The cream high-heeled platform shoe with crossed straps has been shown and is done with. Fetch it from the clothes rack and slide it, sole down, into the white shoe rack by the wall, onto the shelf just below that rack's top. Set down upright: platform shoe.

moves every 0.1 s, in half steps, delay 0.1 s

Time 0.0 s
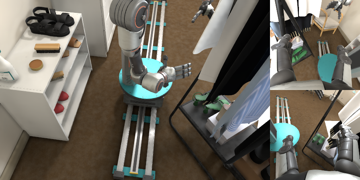C553 R563709438557538573581460458126t500425645i523574647m500574647r477574647e504606402 L623712542482529406402490516126t500576645i523426647m500426647r477426647e566642607

hold
R500502500 L500502500
R500506500e500506500 L500506500e500506500
R500514500e500514500 L500514500e500514500
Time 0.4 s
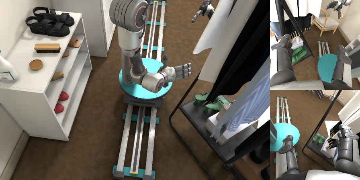C553 R563709438557538573581460458126t500425645i523574647m500574647r477574647e504607403 L623712542482529406402490516126t500576645i523426647m500426647r477426647e566643607

R500520500e500520498 L500522500e498522501
R500526500e499526498 L500526500e498528501
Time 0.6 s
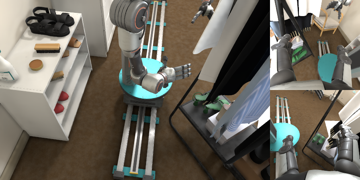C553 R563711438557538573581460458126t500425645i523574647m500574647r477574647e504609402 L622714542482529406402490516126t500576645i523426647m500426647r477426647e566645607

R500532500e498534500 L500532500e498534500
R500540500e500540500 L500538500e500538500
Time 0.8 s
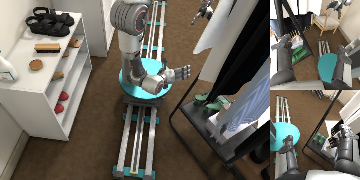C553 R563714438557538573581460458126t500425645i523574647m500574647r477574647e504613403 L622718542482529406402490516126t500576645i523426647m500426647r477426647e566649607

R500546500e501544502 L500544500e504540499
R500550500e505550505 L500550500e509540496
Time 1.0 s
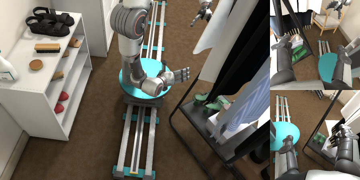C553 R563719438557538573581460458126t500425645i523574647m500574647r477574647e504618403 L622722542482529406402490516126t500576645i523426647m500426647r477426647e566653607

R500546500e503546505 L500548500e507540498
R500540500e500540500 L502540500e500540500
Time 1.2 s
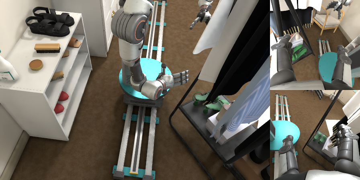C553 R563724438557538573581460458126t500425645i523574647m500574647r477574647e505623403 L622728542482529406402490516126t500576645i523426647m500426647r477426647e567658606

R500540500e500540500 L500540500e500540500
R500542500e500540500 L500542500e500540500
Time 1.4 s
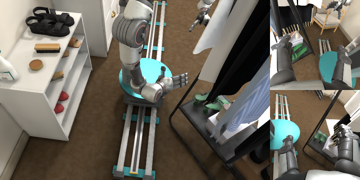C553 R563729438557538573581460458126t500425645i523574647m500574647r477574647e505627403 L623732542482529406402490516126t500576645i523426647m500426647r477426647e567662606

R500542500e500540500 L500542500e500542500
R500540500e500540500 L500540500e500542500
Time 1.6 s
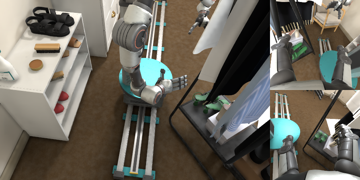C553 R563734438557538573581460458126t500425645i523574647m500574647r477574647e505632403 L623737542482529406402490516126t500576645i523426647m500426647r477426647e567667606

R500538500e498538500 L500538500e498540501
R500540500e500540500 L500540500e500540500
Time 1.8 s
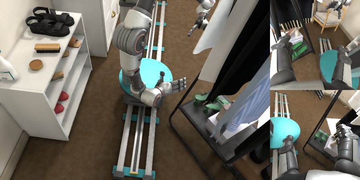C553 R563738438557538573581460458126t500425645i523574647m500574647r477574647e505636403 L623742542482529406402490516126t500576645i523426647m500426647r477426647e567671606

R500540500e500540500 L500540502e500540500
R500538500e500538498 L500538500e498540500
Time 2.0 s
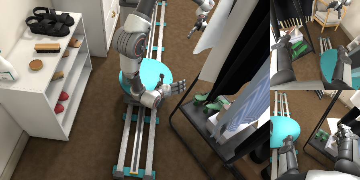C553 R563743438557538573581460458126t500425645i523574647m500574647r477574647e505641404 L622746542482529406402490516126t500576645i523426647m500426647r477426647e567676606

R500540500e500540500 L500540500e500540500
R500542500e500542500 L500542500e500540500
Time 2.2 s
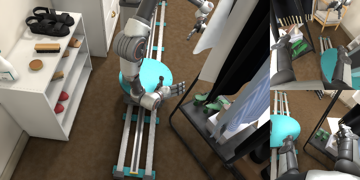C553 R563747438557538573581460458126t500425645i523574647m500574647r477574647e505645403 L623750542482529406402490516126t500576645i523426647m500426647r477426647e567680606

R500540500e500540500 L500540500e500542502
R500542500e500542500 L500542500e500540500
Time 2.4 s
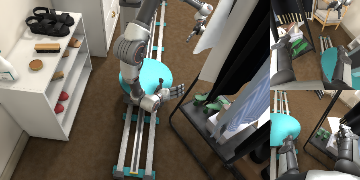C553 R563752438557538573581460458126t500425645i523574647m500574647r477574647e505650403 L623755542482529406402490516126t500576645i523426647m500426647r477426647e567685606

R500542500e500540500 L500542500e500540500
R500538500e498540500 L500538500e500540500
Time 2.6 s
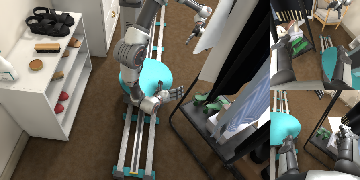C553 R563756438557538573581460458126t500425645i523574647m500574647r477574647e505655404 L622760542482529406402490516126t500576645i523426647m500426647r477426647e567689606

R500538500e498538500 L500538500e498540500
R500538500e500538498 L500538500e498540500
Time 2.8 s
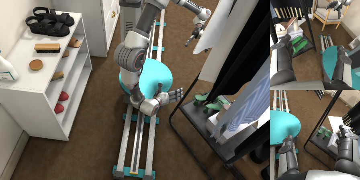C553 R563760438557538573581460458126t500425645i523574647m500574647r477574647e505659404 L623764542482529406402490516126t500576645i523426647m500426647r477426647e567693606

R500538500e500538498 L500538500e498540501
R500542500e500540500 L500542500e502540500
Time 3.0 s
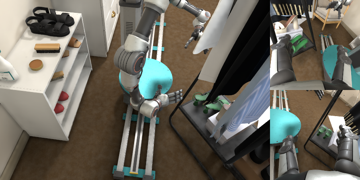C553 R563765438557538573581460458126t500425645i523574647m500574647r477574647e505663403 L623768542482529406402490516126t500576645i523426647m500426647r477426647e567698606

R500540500e500540500 L500540500e500540500
R500540500e500540500 L500540500e500540500
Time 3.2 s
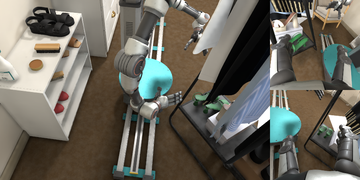C553 R563769438557538573581460458126t500425645i523574647m500574647r477574647e505668403 L622773542482529406402490516126t500576645i523426647m500426647r477426647e567702606

R500540500e500540500 L500540500e500540500
R500540500e500540500 L500540500e500540500
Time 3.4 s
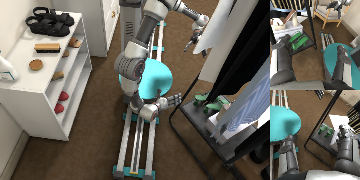C553 R563774438557538573581460458126t500425645i523574647m500574647r477574647e505672403 L622777542482529406402490516126t500576645i523426647m500426647r477426647e567707606

R500540500e500540500 L500540500e500540500
R500540500e500540500 L500540500e500540500
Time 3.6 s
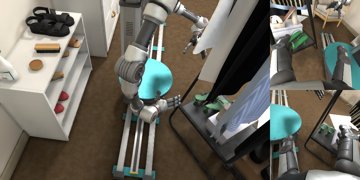C553 R563778438557538573581460458126t500425645i523574647m500574647r477574647e505676403 L622782542482529406402490516126t500576645i523426647m500426647r477426647e567711606

R500540500e500540500 L500540500e500540500
R500540500e500540500 L500540500e500540500
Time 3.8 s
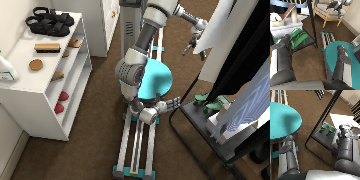C553 R563783438557538573581460458126t500425645i523574647m500574647r477574647e505681403 L623786542482529406402490516126t500576645i523426647m500426647r477426647e567716606

R500538500e498538500 L500538500e498540500
R500540500e500540500 L500540500e500540500
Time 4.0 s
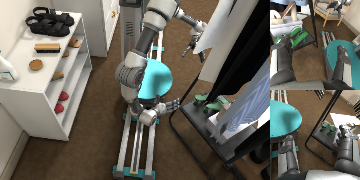C553 R563787438557538573581460458126t500425645i523574647m500574647r477574647e504685403 L623791542482529406402490516126t500576645i523426647m500426647r477426647e567720606

R500540500e500540500 L500540500e500540500
R500538500e500538500 L502538500e500540500
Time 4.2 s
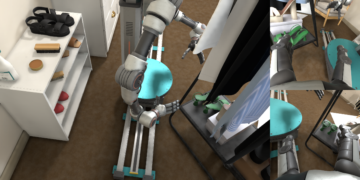C553 R563791438557538573581460458126t500425645i523574647m500574647r477574647e505690403 L622795542482529406402490516126t500576645i523426647m500426647r477426647e567725606

R500540500e500538500 L500540500e500540500
R500538500e499538498 L500538500e498540501
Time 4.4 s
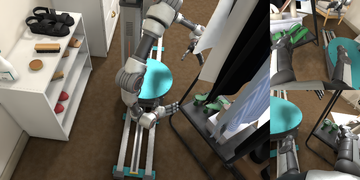C553 R563796438557538573581460458126t500425645i523574647m500574647r477574647e505694403 L623799542482529406402490516126t500576645i523426647m500426647r477426647e567729606

R500532500e497532495 L500532500e493542502
R500526500e496526493 L500526500e491538504
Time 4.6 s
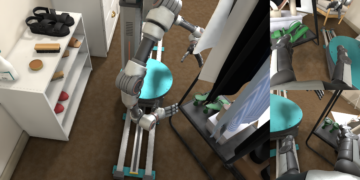C553 R563800438557538573581460458126t500425645i523574647m500574647r477574647e504698403 L623803542482529406402490516126t500576645i523426647m500426647r477426647e566733607

R500518500e497520497 L500520500e495526503
R500512500e500512500 L500512500e500512500
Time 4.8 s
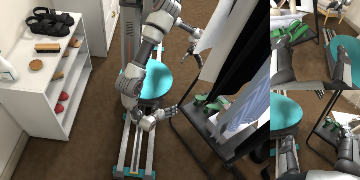C553 R563802438557539573581460458126t500425645i523574647m500574647r477574647e504700402 L623806542482529406402490516126t500576645i523426647m500426647r477426647e566737607

R500506500
L500502500
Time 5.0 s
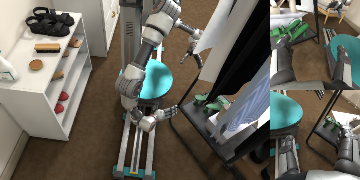C553 R563803438557538573581460458126t500425645i523574647m500574647r477574647e504701402 L623807542482529406402490516126t500576645i523426647m500426647r477426647e566737607

hold
hold
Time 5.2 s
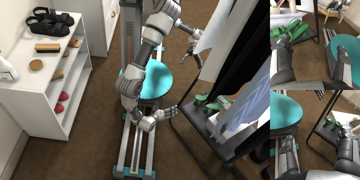C553 R563803438557538573581460458126t500425645i523574647m500574647r477574647e504701402 L623807542482529406402490516126t500576645i523426647m500426647r477426647e566737607

R525500498508506502500t500505500i500495500m500495500r500495500
R553500495513514505500t500510500i500490500m500490500r500490500
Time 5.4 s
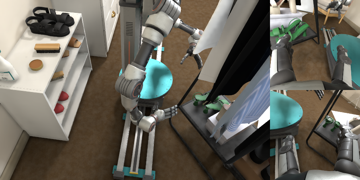C553 R565803438558537573581461455126t500426645i523572647m500572647r477572647e505702403 L623807542482529406402490516126t500576645i523426647m500426647r477426647e566737607

R570496485517518506500t500511500i500489500m500489500r500489500
R574490476519520505500t500510499i500489499m500489499r500489499
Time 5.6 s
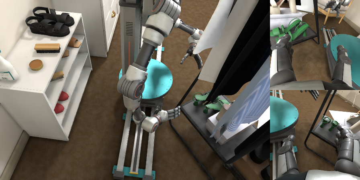C553 R573803436562534571578467448113t500433646i523564647m500564647r477564647e508704403 L623807542482529406402490516126t500576645i523426647m500426647r477426647e566737607

R579484466519522505500t500508499i500489499m500489499r500489499
R583480459521522505500t500506500i500489500m500489500r500489500
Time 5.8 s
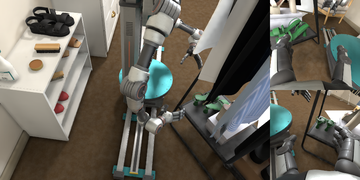C553 R581801433567530568574473439101t500438645i523557647m500557647r477557647e511706403 L623807542482529406402490516126t500576645i523426647m500426647r477426647e566737607

R584478455522522504500t500506500i500495500m500495500r500495500
R582478453520520503500t500507500i500495500m500495500r500495500
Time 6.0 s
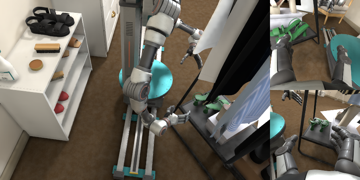C553 R591798427572525565570479431094t500441645i523552647m500552647r477552647e515707403 L623807542482529406402490516126t500576645i523426647m500426647r477426647e566737607

R580478452518520501500t500508500
R582478453518520501500t500501500i500497500m500497500r500497500
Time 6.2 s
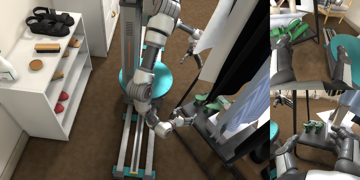C553 R600796422576521561565485425088t500445645i523550646m500550646r477550646e519709402 L623807542482529406402490516126t500576645i523426647m500426647r477426647e566737607

R585480458518520501500t500510500i500492500m500492500r500492500
R586482464518518501500t500502499i500499500m500499500r500499500
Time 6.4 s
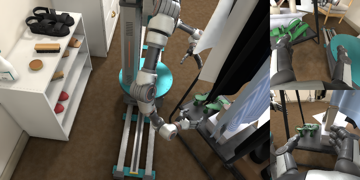C553 R609793417580517557559491420084t500447645i523548646m500548646r477548646e523711403 L623807542482529406402490516126t500576645i523426647m500426647r477426647e566737607

R581486473515516500500t500505500i500498500m500498500r500498500
R576492484512514501500t500500499i500503500m500503500r500503500
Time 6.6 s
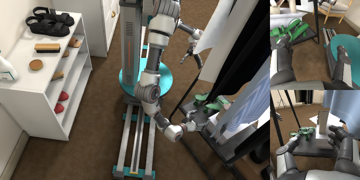C553 R618791414584513553554496416079t500450645i523547646m500547646r477547646e528713404 L623807542482529406402490516126t500576645i523426647m500426647r477426647e566737607

R566500498508508500500
R556504508504506499500t500499500
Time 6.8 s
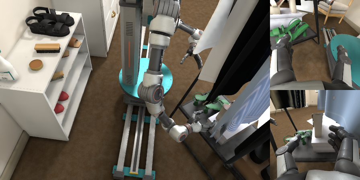C553 R626791413585511551552499414080t500450645i523548646m500548646r477548646e532715405 L623807542482529406402490516126t500576645i523426647m500426647r477426647e566737607

R533504506
hold
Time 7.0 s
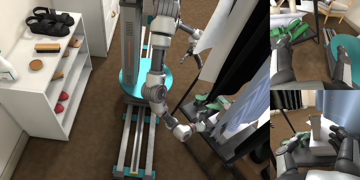C553 R630792414586511550550500414082t500449645i523548646m500548646r477548646e535717407 L623807542482529406402490516126t500576645i523426647m500426647r477426647e566737607

hold
hold
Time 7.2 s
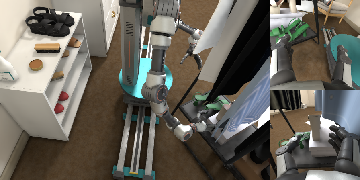C553 R630792414586511550550500414082t500449645i523549646m500549646r477549646e535717407 L623807542482529406402490516126t500576645i523426647m500426647r477426647e566737607

R500500500
hold
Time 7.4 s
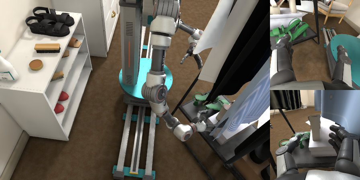C553 R630792414586511550550500413082t500449645i523549646m500549646r477549646e535717407 L623807542482529406402490516126t500576645i523426647m500426647r477426647e566737607

hold
hold
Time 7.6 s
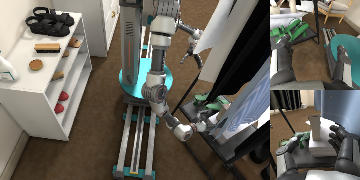C553 R630792414586511550550500413082t500449645i523549646m500549646r477549646e535717407 L623807542482529406402490516126t500576645i523426647m500426647r477426647e566737607

hold
hold
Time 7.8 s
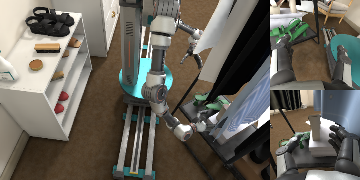C553 R630792414586511550550500413082t500449645i523549646m500549646r477549646e535717407 L623807542482529406402490516126t500576645i523426647m500426647r477426647e566737607

hold
hold
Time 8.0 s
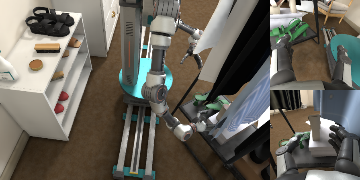C553 R630792414586511550550500413082t500449645i523549646m500549646r477549646e535717407 L623807542482529406402490516126t500576645i523426647m500426647r477426647e566737607

hold
R505500503
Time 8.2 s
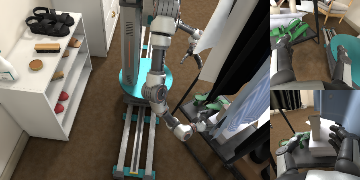C553 R630792414586511550550500413082t500449645i523549646m500549646r477549646e535717407 L623807542482529406402490516126t500576645i523426647m500426647r477426647e566737607

R529504516
R554510530500498502500
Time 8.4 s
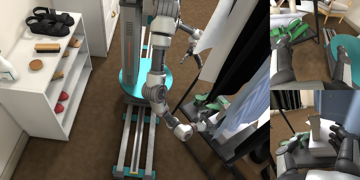C553 R633792416586511550550500414082t500449645i523549646m500549646r477549646e536718408 L623807542482529406402490516126t500576645i523426647m500426647r477426647e566737607

R572512541
R581512546500498500500
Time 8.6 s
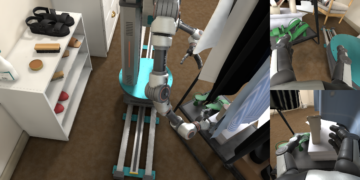C553 R641793420585511551551500414082t500449645i523549646m500549646r477549646e542720410 L623807542482529406402490516126t500576645i523426647m500426647r477426647e566737607

R579510545500498500500
R572508541
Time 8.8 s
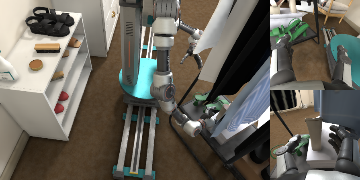C553 R650794425585511552552500415082t500449645i523549646m500549646r477549646e550723414 L623807542482529406402490516126t500576645i523426647m500426647r477426647e566737607

R559506536500500502500
R546504528
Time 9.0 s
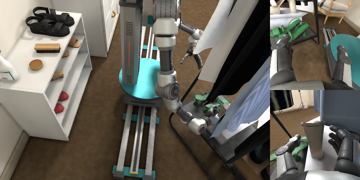C553 R657795429585511552552500415082t500449645i523549646m500549646r477549646e555724418 L623807542482529406402490516126t500576645i523426647m500426647r477426647e566737607

R527502515
R509502504
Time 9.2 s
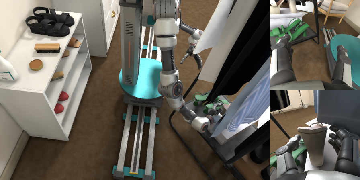C553 R660795431585512552552500415082t500449645i523549646m500549646r477549646e558725419 L623807542482529406402490516126t500576645i523426647m500426647r477426647e566737607

hold
hold
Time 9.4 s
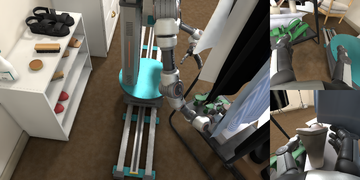C553 R660795431585512552552500415082t500449645i523549646m500549646r477549646e558725420 L623807542482529406402490516126t500576645i523426647m500426647r477426647e566737607

hold
hold
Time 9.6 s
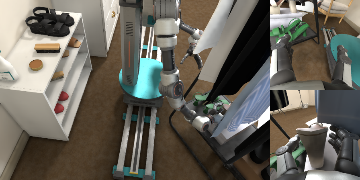C553 R660795431585512552552500415082t500449645i523549646m500549646r477549646e558725419 L623807542482529406402490516126t500576645i523426647m500426647r477426647e566737607

hold
hold
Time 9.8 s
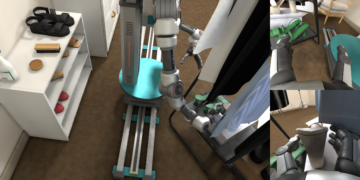C553 R660795431585512552552500415082t500449645i523549646m500549646r477549646e558725419 L623807542482529406402490516126t500576645i523426647m500426647r477426647e566737607

hold
hold
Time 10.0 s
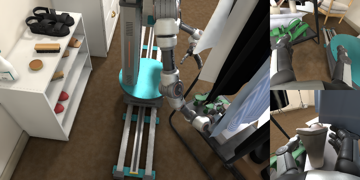C553 R660795431585512552552500415082t500449645i523549646m500549646r477549646e558725419 L623807542482529406402490516126t500576645i523426647m500426647r477426647e566737607

hold
hold
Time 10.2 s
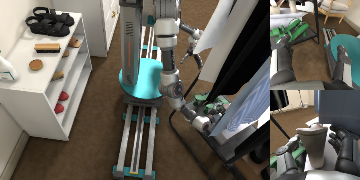C553 R660795431585512552552500415082t500449645i523549646m500549646r477549646e558725419 L623807542482529406402490516126t500576645i523426647m500426647r477426647e566737607

hold
Rt500504500i500497500m500497500r500497500
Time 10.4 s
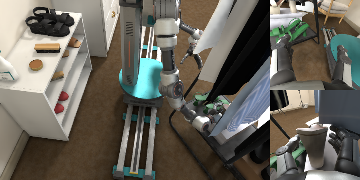C553 R660795431585512552552500415081t500449645i523548646m500548646r477548646e558725419 L623807542482529406402490516126t500576645i523426647m500426647r477426647e566737607

Rt500506500i500495500m500495500r500495500
Ri500495500m500495500r500495500
Ri500495500m500495500r500495500
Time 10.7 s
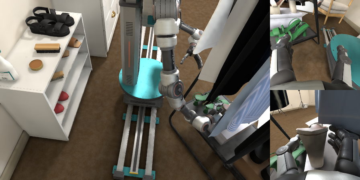C553 R660795431585512552552500415074t500453645i523545646m500545646r477545646e558725419 L623807542482529406402490516126t500576645i523426647m500426647r477426647e566737607

Ri500495500m500495500r500495500
Rt500502500i500495500m500495500r500495500
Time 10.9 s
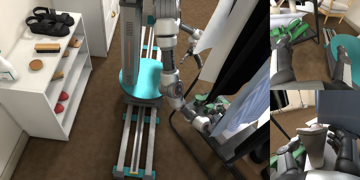C553 R660795431585512552552500415070t500454645i523542646m500542646r477542646e558725419 L623807542482529406402490516126t500576645i523426647m500426647r477426647e566737607

Rt500502500i500495500m500495500r500495500
Rt500504500i500495500m500495500r500495500
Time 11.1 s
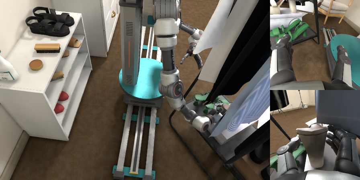C553 R660795431585512552552500415067t500455645i523539646m500539646r477539646e558725419 L623807542482529406402490516126t500576645i523426647m500426647r477426647e566737607

Rt500505500i500495500m500495500r500495500
Rt500505500i500495500m500495500r500495500
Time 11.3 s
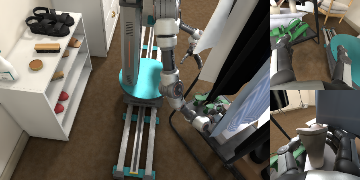C553 R660795431585512552552500415062t500457645i523537646m500537646r477537646e558725419 L623807542482529406402490516126t500576645i523426647m500426647r477426647e566737607

Rt500505500i500495500m500495500r500495500
Rt500505500i500495500m500495500r500495500
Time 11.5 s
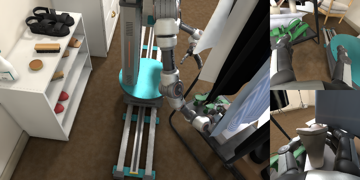C553 R660795431585512552552500415056t500460645i523534646m500534646r477534646e558725419 L623807542482529406402490516126t500576645i523426647m500426647r477426647e566737607

Rt500505500i500495500m500495500r500495500
Rt500505500i500495500m500495500r500495500
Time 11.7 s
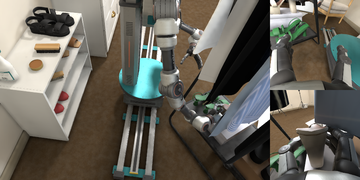C553 R660795431585512552552500415051t500463645i523532647m500531647r477531647e558725419 L623807542482529406402490516126t500576645i523426647m500426647r477426647e566737607

Rt500505500i500501500m500495500r500495500
Rt500505500i500501500m500495500r500495500
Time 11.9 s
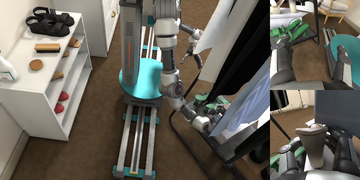C553 R660795431585512552552500414045t500465645i523531647m500528647r477528647e558725419 L623807542482529406402490516126t500576645i523426647m500426647r477426647e566737607

Rt500505500m500495500r500495500
Rt500505500m500495500r500495500
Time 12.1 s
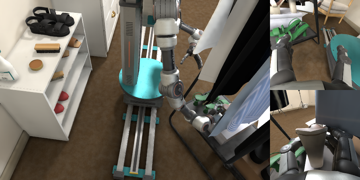C553 R660795431585512552552500415040t500468645i523532647m500525647r477525647e558725419 L623807542482529406402490516126t500576645i523426647m500426647r477426647e566737607

Rt500505500m500495500r500495500
Rt500505500m500495500r500495500
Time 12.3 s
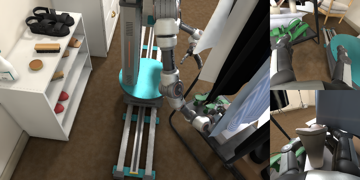C553 R660795431585512552552500415035t500470645i523532647m500523647r477523647e558725419 L623807542482529406402490516126t500576645i523426647m500426647r477426647e566737607

Rt500505500m500495500r500495500
Rt500505499i500497500m500498500r500498500
Rt500515495i500491498m500492497r500492497
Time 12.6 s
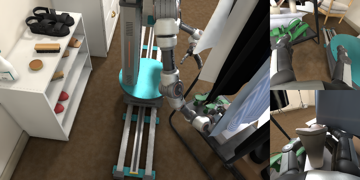C553 R660795431585512552552500415030t500473645i523531647m500521647r477521647e558725419 L623807542482529406402490516126t500576645i523426647m500426647r477426647e566737607

Rt500525490i500486497m500487495r500487495
R498498500t500527489i500485497m500485495r500485495
R493488496502500499500i500485497m500487496
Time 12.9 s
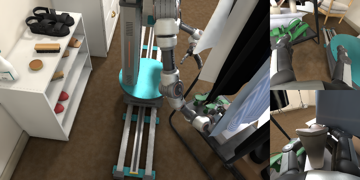C553 R660795431585512552552500415024t500477643i523530646m500519646r477519646e558725419 L623807542482529406402490515126t500576645i523426647m500426647r477426647e566737607

R486476490503500495500m500487496
R475474483
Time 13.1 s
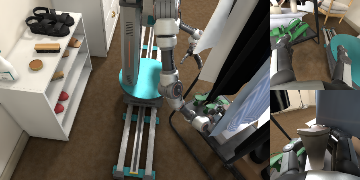C553 R659793430585510552552500414022t500478643i523530647m500518646r477518646e555724417 L623807542482529406402490516126t500576645i523426647m500426647r477426647e566737607

R462478478503500497500i500485496r500488496
R450484469
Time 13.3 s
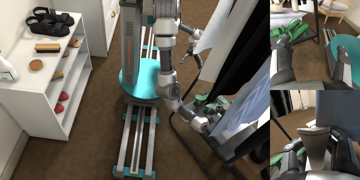C553 R655791428585509552552500414022t500478643i523530647m500518646r477518646e550722414 L623807542482529406402490516126t500576645i523426647m500426647r477426647e566737607

R440490462
R427492454
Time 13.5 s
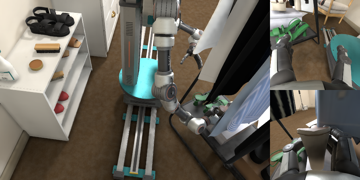C553 R648790424585509551552501414022t500478643i523530647m500518646r477518646e545720411 L623807542482529406402490516126t500576645i523426647m500426647r477426647e566737607

R415494451
R407496453500508498500
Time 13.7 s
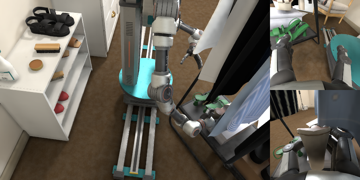C553 R639789418585509551552501414022t500478643i523530647m500518646r477518646e539718408 L623807542482529406402490516126t500576645i523426647m500426647r477426647e566737607

R405496461500518498500
R409496475501526496500
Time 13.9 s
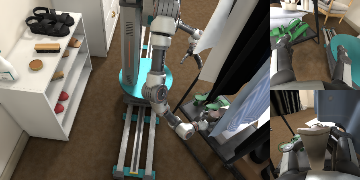C553 R628789413589509546546500411022t500478643i523530647m500518646r477518646e530715406 L623807542482529406402490516126t500576645i523426647m500426647r477426647e566737607

R417496487501532496500
R427498494500536498500
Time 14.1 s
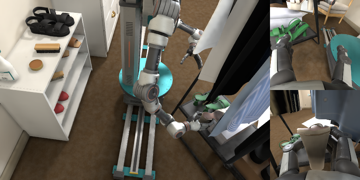C553 R619789411593509535535500406022t500478643i523530647m500518646r477518646e519714408 L623807542482529406402490515126t500576645i523426647m500426647r477426647e566737607

R437500496500536498500
R446502494501536496500
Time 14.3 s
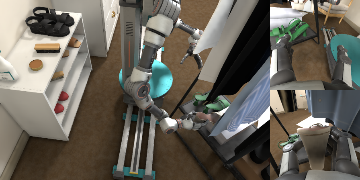C553 R612789411597509521521500402022t500478643i523530647m500518646r477518646e509713413 L623807542482529406402490515126t500576645i523426647m500426647r477426647e566737607

R453506490501538496500e440518571
R463512482500536498500e456522573
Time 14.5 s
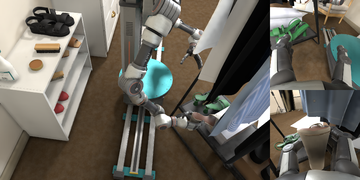C553 R606790409599508507507500400022t500478643i523530647m500518646r477518646e502715420 L623807542482529406402490515126t500576645i523426647m500426647r477426647e566737607

R469516478500534498500e475522566
R478518474500532498500
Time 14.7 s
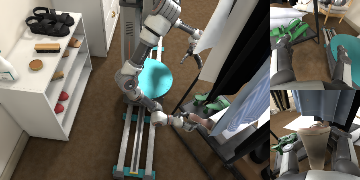C553 R603792406599509495495500400022t500478643i523530647m500518646r477518646e499717427 L623807542482529406402490515126t500576645i523426647m500426647r477426647e566737607

R484522473500530498500
R492522473500526498500
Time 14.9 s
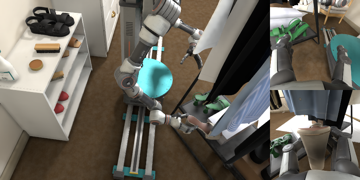C553 R601794403598508483483500401022t500478643i523530647m500518646r477518646e499719433 L623807542482529406402490515126t500576645i523426647m500426647r477426647e566737607

R496520474500522498500
R500510485500512498500
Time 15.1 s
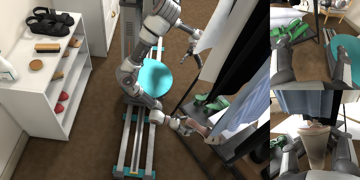C553 R600797400596508475475500403022t500478643i523530647m500518646r477518646e500722437 L623807542482529406402490515126t500576645i523426647m500426647r477426647e566737607

hold
hold
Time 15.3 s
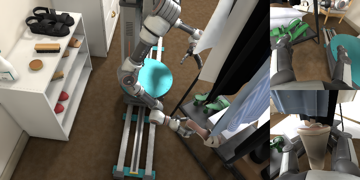C553 R600797399596508474473500404022t500478643i523530647m500518646r477518646e501722437 L623807542482529406402490516126t500576645i523426647m500426647r477426647e566737607

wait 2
B500501498
R500498500 B500504491
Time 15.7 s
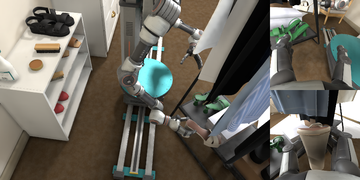C553 R600797399596509474473500404022t500478643i523530647m500518646r477518646e500722437 L623807542482529406402490516126t500576645i523426647m500426647r477426647e566737607

B500509481
B500515471
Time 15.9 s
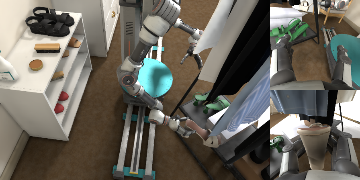C553 R598797399596509472472500404022t500478643i523530647m500518646r477518646e498722440 L623807541481529406402490517126t500576645i523426647m500426647r477426647e568737608

R500498502499502498500 B499520462
B498524453
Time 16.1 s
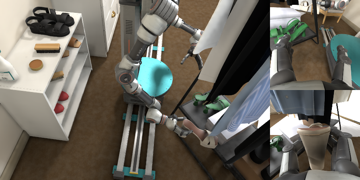C553 R592797400594508467467500406022t500478643i523530647m500518646r477518646e494722447 L624807540476529408403490522126t500576645i523426647m500426647r477426647e573737610

B498528445
B496532438
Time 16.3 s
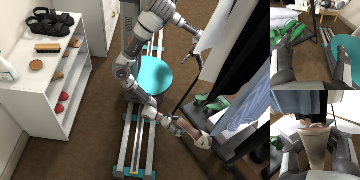C553 R581797401591508459459500409022t500478643i523530647m500518646r477518646e487722457 L624807539469529410405490530126t500576645i523426647m500426647r477426647e580737613

B494535433
R500496500 B492538428
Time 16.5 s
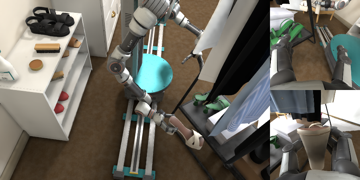C553 R568797405587508451450500413022t500478643i523530647m500518646r477518646e479722470 L625807538460529413408490539126t500576645i523426647m500426647r477426647e587737616

B488539425
B486540422
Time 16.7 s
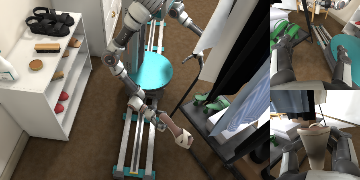C553 R553797411580508441441500419022t500478643i523530647m500518646r477518646e471722487 L624807537450529418413490549126t500576645i523426647m500426647r477426647e595737619

B484540421
B481539422
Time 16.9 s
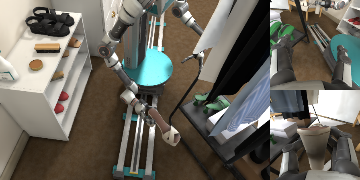C553 R536797420573508432432500427022t500478643i523530647m500518646r477518646e464722505 L622807536441529425420490559126t500576645i523426647m500426647r477426647e603737621

B479537423
R500498500499500498500 B478533426
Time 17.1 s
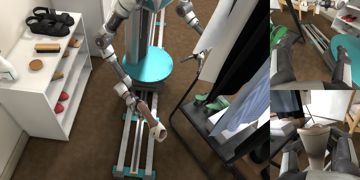C553 R520797431564508424423500436022t500478643i523530647m500518646r477518646e458722524 L619807536432529432428490568126t500576645i523426647m500426647r477426647e610737622

B478530430
B479526435
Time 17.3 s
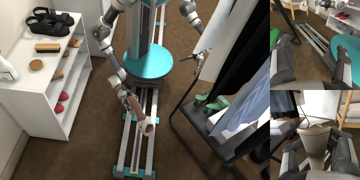C553 R504797443555508417417500445022t500478643i523530647m500518646r477518646e453722542 L615807537425529441436490576126t500576645i523426647m500426647r477426647e616737623

B480522442
B481518449
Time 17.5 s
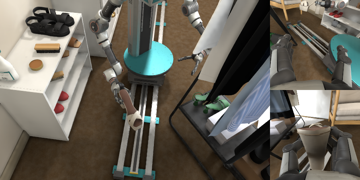C553 R491797455547508412412500453022t500478643i523530647m500518646r477518646e450722557 L610807537420529448444490582126t500576645i523426647m500426647r477426647e619737623

B483514457
B487511466
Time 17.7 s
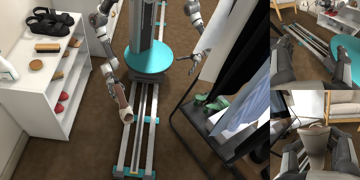C553 R484797463541508409409500458022t500478643i523530647m500518646r477518646e449722563 L607807537417529453448490585126t500576645i523426647m500426647r477426647e621737623

B491508475
B494504485
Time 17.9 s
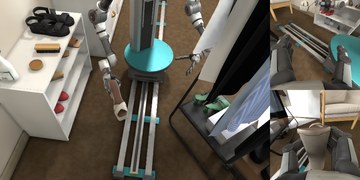C553 R476797471535508407407500465022t500478643i523530647m500518646r477518646e448722575 L604807538414529458454490588126t500576645i523426647m500426647r477426647e623737622

hold
hold
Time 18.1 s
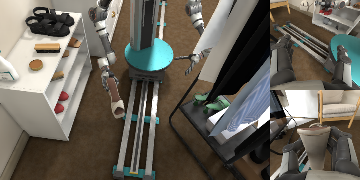C553 R473797474534508406406500466022t500478643i523530647m500518646r477518646e447722577 L603807538413529460456490589126t500576645i523426647m500426647r477426647e623737622

hold
hold
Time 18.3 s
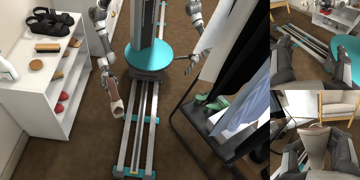C553 R474797473534508406406501466022t500478643i523530647m500518646r477518646e448722577 L603807538413529460456490589126t500576645i523426647m500426647r477426647e623737622

hold
R493500494498512500500
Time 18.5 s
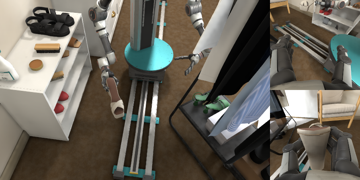C553 R474797474534508406406501466022t500478643i523530647m500518646r477518646e448722577 L603807538413529460455490589126t500576645i523426647m500426647r477426647e623737622

R487502486498524500500
R484502481498530500500
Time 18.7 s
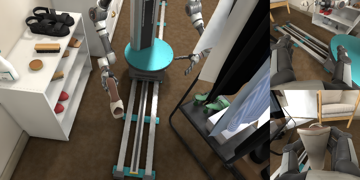C553 R473798473528508404404501472022t500478643i523530647m500518646r477518646e452724579 L603807538413529460456490589126t500576645i523426647m500426647r477426647e623737622

R481502479498534500500
R479502478498536500500
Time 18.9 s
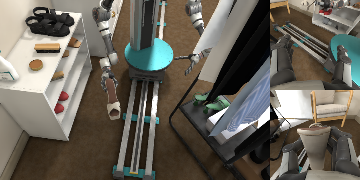C553 R470798470517507402401500483022t500478643i523530647m500518646r477518646e458727581 L603807538413529460456490589126t500576645i523426647m500426647r477426647e623737622

R481500479498538500500
R479500478498538500500
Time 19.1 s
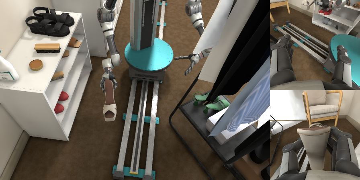C553 R468798468503507400400500497022t500478643i523530647m500518646r477518646e466730582 L603807538413529460456490589126t500576645i523426647m500426647r477426647e623737622

R479500478500538500500
R479500478500540500500
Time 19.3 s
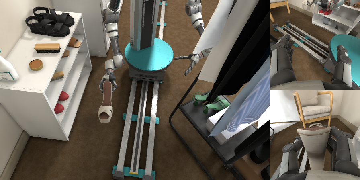C553 R465799465489507401401501511022t500478643i523530647m500518646r477518646e475733582 L603807538413529460456490589126t500576645i523426647m500426647r477426647e623737622

R481498479498540500500
R483496477498538500500
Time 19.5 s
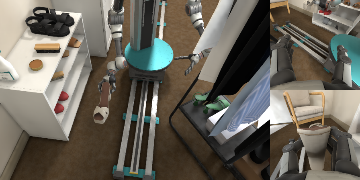C553 R462799463474508404403501526022t500478643i523530647m500518646r477517646e485735579 L603807538413529460456490589126t500576645i523426647m500426647r477426647e623737622

R483496477498538500500
R483494479500540500500
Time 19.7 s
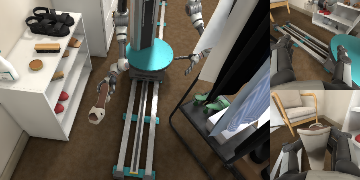C553 R460799461461508408408501539022t500478643i523530647m500518646r477518646e494736575 L603807538413529460456490589126t500576645i523426647m500426647r477426647e623737622

R483492479500540500500
R485488478498538501500
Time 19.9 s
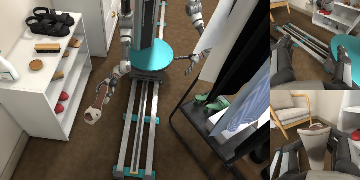C553 R458798459448508415415501552022t500478643i523530647m500518646r477517646e502737570 L603807538413529460456490589126t500576645i523426647m500426647r477426647e623737622

R485486478498538501500e542500441
R485486478500540500500e534498439
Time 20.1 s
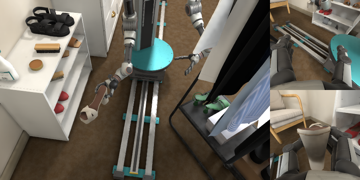C553 R456797456437508423423501563022t500478643i523530647m500518646r477517646e507737563 L603807538413529460456490589126t500576645i523426647m500426647r477426647e623737622

R485482478500540500500
R489478479500538500500
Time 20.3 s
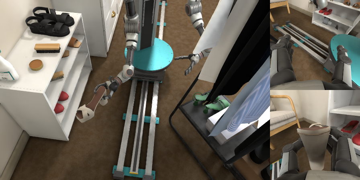C553 R454796454426508433433501574022t500478643i523530647m500518646r477517646e511736556 L603807538413529460456490589126t500576645i523426647m500426647r477426647e623737622

R490474481498538500500
R490468481498540501500
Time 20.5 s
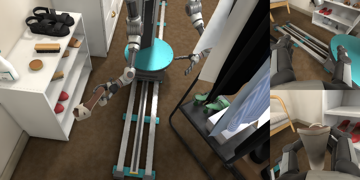C553 R453794453417509445444501583022t500478643i523530647m500518646r477517646e515735549 L603807538413529460456490589126t500576645i523426647m500426647r477426647e623737622

R492460482500540502500
R498450485500538500500
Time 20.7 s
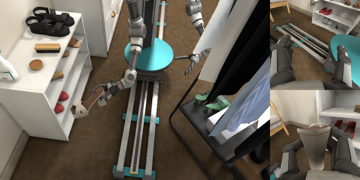C553 R451791451410508457457501590022t500478643i523530647m500518646r477517646e518733541 L603807538413529460456490589126t500576645i523426647m500426647r477426647e623737622

R501438490500538502500
R502428492500538502500
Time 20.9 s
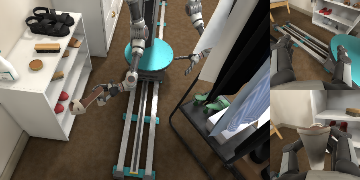C553 R451785450405509471470500596022t500478643i523530647m500518646r477517646e522731535 L603807538413529460456490589126t500576645i523426647m500426647r477426647e623737622

R500424492498538501500
R495426495498536501500
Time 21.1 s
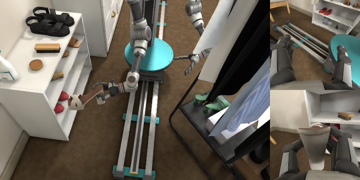C553 R451778450402509484484500599022t500478643i523530647m500518646r477517646e526728529 L603807538413529460456490589126t500576645i523426647m500426647r477426647e623737622

R485432496500534502500
R469446498500528502500
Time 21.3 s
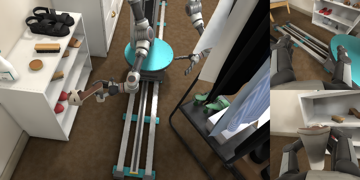C553 R451770449400510497498501600022t500478643i523530647m500518646r477517646e527725524 L603807538413529460456490589126t500576645i523426647m500426647r477426647e623737622

R459460500499520504500
R471476501
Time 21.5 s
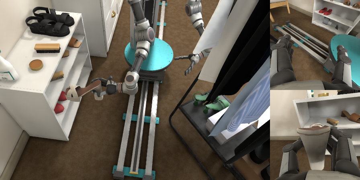C553 R447765450401509507507501600022t500478643i523530647m500518646r477517646e526724520 L603807538413529460456490589126t500576645i523426647m500426647r477426647e623737622

hold
hold
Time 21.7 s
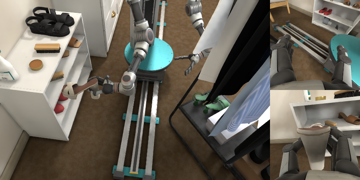C553 R444763450401509509510501600022t500478643i523530647m500518646r477517646e525724519 L603807538413529460456490589126t500576645i523426647m500426647r477426647e623737622

R500498500501500502500
R500498500
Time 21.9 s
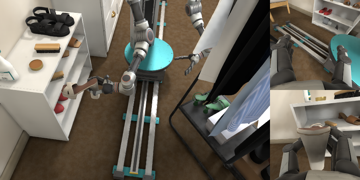C553 R444763450401509509509501600022t500478643i523530647m500518646r477517646e525724519 L603807538413529460456490589126t500576645i523426647m500426647r477426647e623737622

R496498499
R477496500
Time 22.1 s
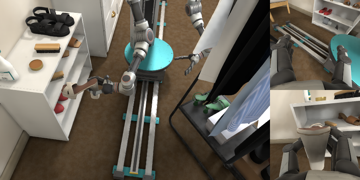C553 R444763450401509510510500600022t500478643i523530647m500518646r477517646e525724519 L603807538413529460456490589126t500576645i523426647m500426647r477426647e623737622

R452496500501500502500
R435498502
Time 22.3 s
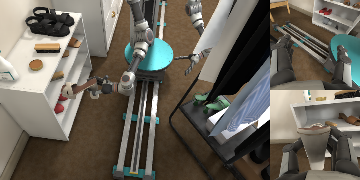C553 R441763450401508510510500600022t500478643i523530647m500518646r477517646e523725519 L603807538413529460456490589126t500576645i523426647m500426647r477426647e623737622

R427498504
R420498506
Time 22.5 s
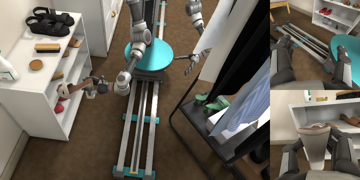C553 R433763450401508510510500600022t500478643i523530647m500518646r477517646e518726518 L603807538413529460456490589126t500576645i523426647m500426647r477426647e623737622

R411496508
R409498510
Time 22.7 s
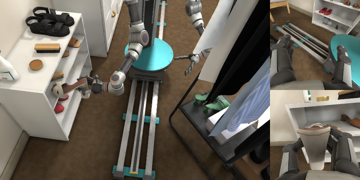C553 R424763450401508510510500600022t500478643i523530647m500518646r477517646e513726517 L603807538413529460456490589126t500576645i523426647m500426647r477426647e623737622

R409498510
R409496510
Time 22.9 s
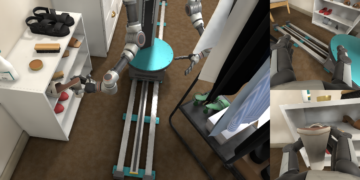C553 R414763451401508510510500600022t500478643i523530647m500518646r477517646e507727516 L603807538413529460456490589126t500576645i523426647m500426647r477426647e623737622

R407496509
R409498510
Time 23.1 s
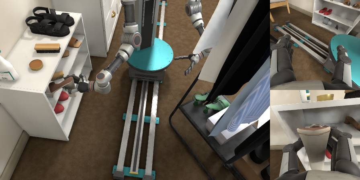C553 R403763453401508510510500600022t500478643i523530647m500518645r477517646e501727515 L603807538413529460456490589126t500576645i523426647m500426647r477426647e623737622

R411498510
R419498508
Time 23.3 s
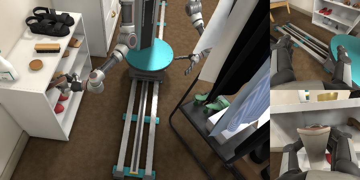C553 R393763454401508510510500600022t500478643i523530647m500518646r477517646e494727514 L603807538413529460456490589126t500576645i523426647m500426647r477426647e623737622

R430498507
R443502504
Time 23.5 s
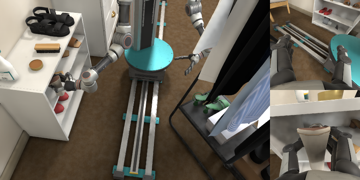C553 R384764454401508510510500600022t500478643i523530647m500518646r477517646e488726512 L603807538413529460456490589126t500576645i523426647m500426647r477426647e623737622

R455506505
R468512504
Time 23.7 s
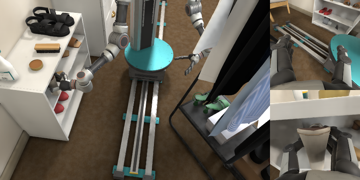C553 R378764455401508510510500600022t500478643i523530647m500518646r477517646e483725511 L603807538413529460455490589126t500576645i523426647m500426647r477426647e623737622

R479514503
R491508502
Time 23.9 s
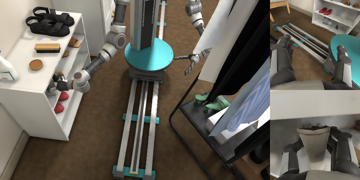C553 R375766455401508510510500600022t500478643i523530647m500518645r477517646e479723511 L603807538413529460456490589126t500576645i523426647m500426647r477426647e623737622

hold
hold
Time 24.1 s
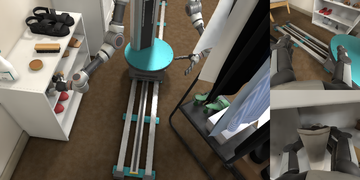C553 R374767455401508510510500600022t500478643i523530647m500518645r477517646e479723511 L603807538413529460456490589126t500576645i523426647m500426647r477426647e623737622

R500498500
Rt500517494i500489497m500490497r500491497
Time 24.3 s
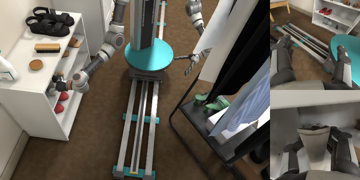C553 R374767455401508510510500600022t500478643i523530647m500518645r477517646e479723511 L603807538413529460456490589126t500576645i523426647m500426647r477426647e623737622

Rt500506498i500496499m500497499r500497499
Rt500499500i500501500m500501500r500501500
Rt500499500i500501500m500501500r500501500
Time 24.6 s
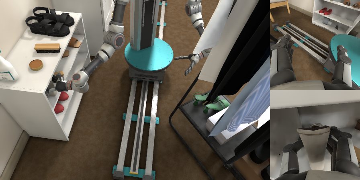C553 R374767455401508510510500600023t500478643i523530647m500519645r477518646e479723511 L603807538413529460456490589126t500576645i523426647m500426647r477426647e623737622

Rt500498500i500502500m500502501r500502500
Rt500498500i500502500m500503501r500502500
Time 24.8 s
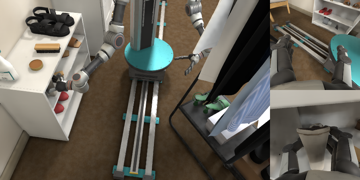C553 R374767455401508510510500600025t500476643i523531647m500519645r477520646e479723511 L603807538413529460456490589126t500576645i523426647m500426647r477426647e623737622

Rt500494500i500506500m500509501r500507500
Rt500486501i500512500m500518501r500516500
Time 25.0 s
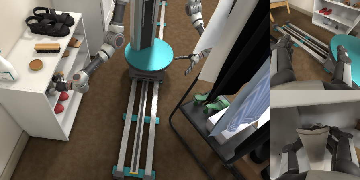C553 R374767455401508510510500600029t500474643i523534647m500520645r477522646e479723511 L603807538413529460456490589126t500576645i523426647m500426647r477426647e623737622

Rt500481501i500519499m500524501r500520500
R500500500t500479501i500524498m500530500r500521500
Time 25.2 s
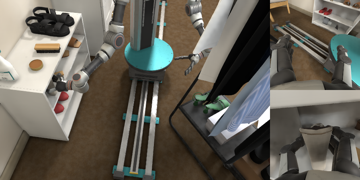C553 R374767455401508510510500600049t500465644i523543647m500532646r477533646e479723511 L603807538413529460456490589126t500576645i523426647m500426647r477426647e623737622

Rt500482501i500525497m500535497r500518500
Ri500513498m500523497r500512500
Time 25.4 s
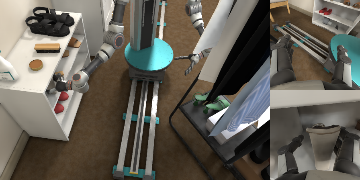C553 R374767455401507510510500600081t500454645i523559646m500552646r477545647e479723510 L603807538413529460456490589126t500576645i523426647m500426647r477426647e623737622

Ri500499501m500503500 L498500500
Ri500491502m500492502
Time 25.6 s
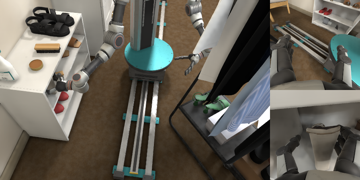C553 R374767455401507510510500600095t500448645i523563645m500561644r477550646e479723510 L603807538413529460456490589126t500576645i523426647m500426647r477426647e623737622

Ri500490502m500490502
Ri500492501
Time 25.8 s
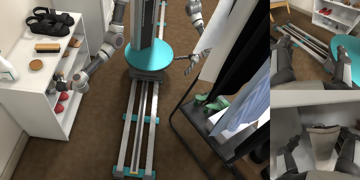C553 R374767455401507510510500600089t500448645i523557647m500554646r477551646e479723510 L603807538413529460456490589126t500576645i523426647m500426647r477426647e623737622

R504500501i500495500
R518498501
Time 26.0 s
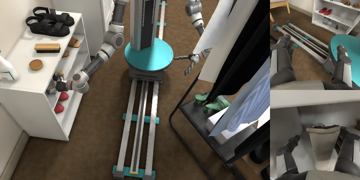C553 R375767455401507510510500600087t500447645i523553647m500552646r477551646e479723511 L603807538413529460456490589126t500576645i523426647m500426647r477426647e623737622

R535498501
R552498499e541516517
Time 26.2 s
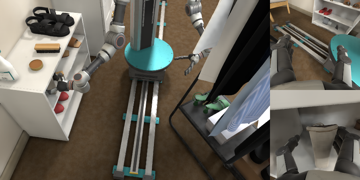C553 R378766455401508510510500600087t500447645i523552647m500552646r477551646e483725512 L603807538413529460456490589126t500576645i523426647m500426647r477426647e623737622

R560496499
R570492499
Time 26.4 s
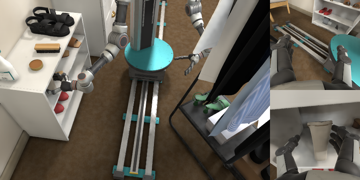C553 R385766455401508510510500600087t500447645i523552647m500552646r477551646e488727514 L603807538413529460456490589126t500576645i523426647m500426647r477426647e623737622

R581490498
R582490496
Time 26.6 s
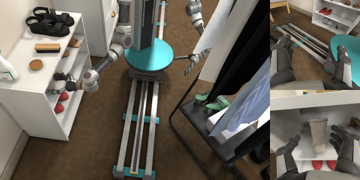C553 R394765455401508509509500600087t500447645i523552647m500552646r477551646e496728516 L603807538413529460456490589126t500576645i523426647m500426647r477426647e623737622

R576492495500502500500
R566492494
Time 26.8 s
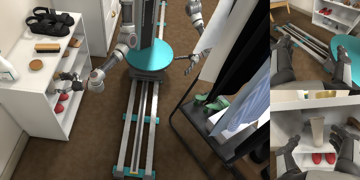C553 R402764454401508510510500600087t500447645i523552647m500552646r477551646e502728517 L603807538413529460456490589126t500576645i523426647m500426647r477426647e623737622

R555492495
R532496498
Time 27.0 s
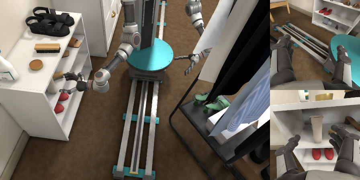C553 R409763454401508510510500600087t500447645i523552647m500552646r477551646e507728518 L603807538413529460456490589126t500576645i523426647m500426647r477426647e623737622

hold
hold
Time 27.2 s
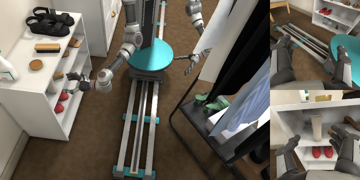C553 R410763454401508510510500599087t500447645i523552647m500552646r477551646e508728518 L603807538413529460456490589126t500576645i523426647m500426647r477426647e623737622

hold
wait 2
R500500498
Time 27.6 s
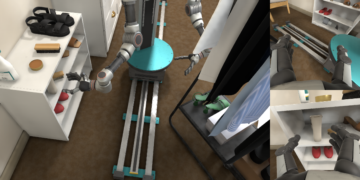C553 R410763454401508510510500599087t500447645i523552647m500552646r477551646e508728518 L603807538413529460456490589126t500576645i523426647m500426647r477426647e623737622

hold
hold
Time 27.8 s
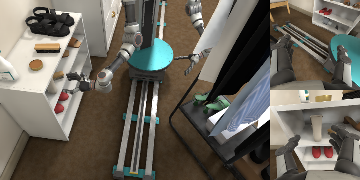C553 R410763454401508510510500599087t500447645i523552647m500552646r477551646e507728517 L603807538413529460456490589126t500576645i523426647m500426647r477426647e623737622

hold
hold
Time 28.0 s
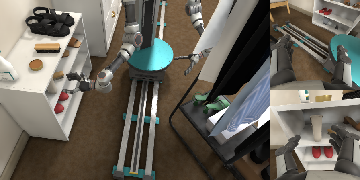C553 R410763454401508510510500599087t500447645i523552647m500552646r477551646e507728517 L603807538413529460456490589126t500576645i523426647m500426647r477426647e623737622

hold
hold
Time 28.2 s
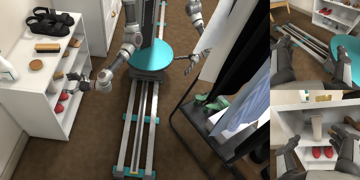C553 R410763454401508510510500599087t500447645i523552647m500552646r477551646e507728517 L603807538413529460456490589126t500576645i523426647m500426647r477426647e623737622

hold
hold
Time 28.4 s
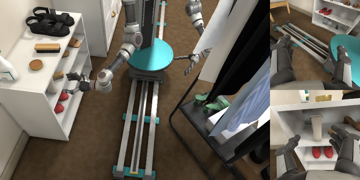C553 R410763454401508510510500599087t500447645i523552647m500552646r477551646e507728517 L603807538413529460456490589126t500576645i523426647m500426647r477426647e623737622

done
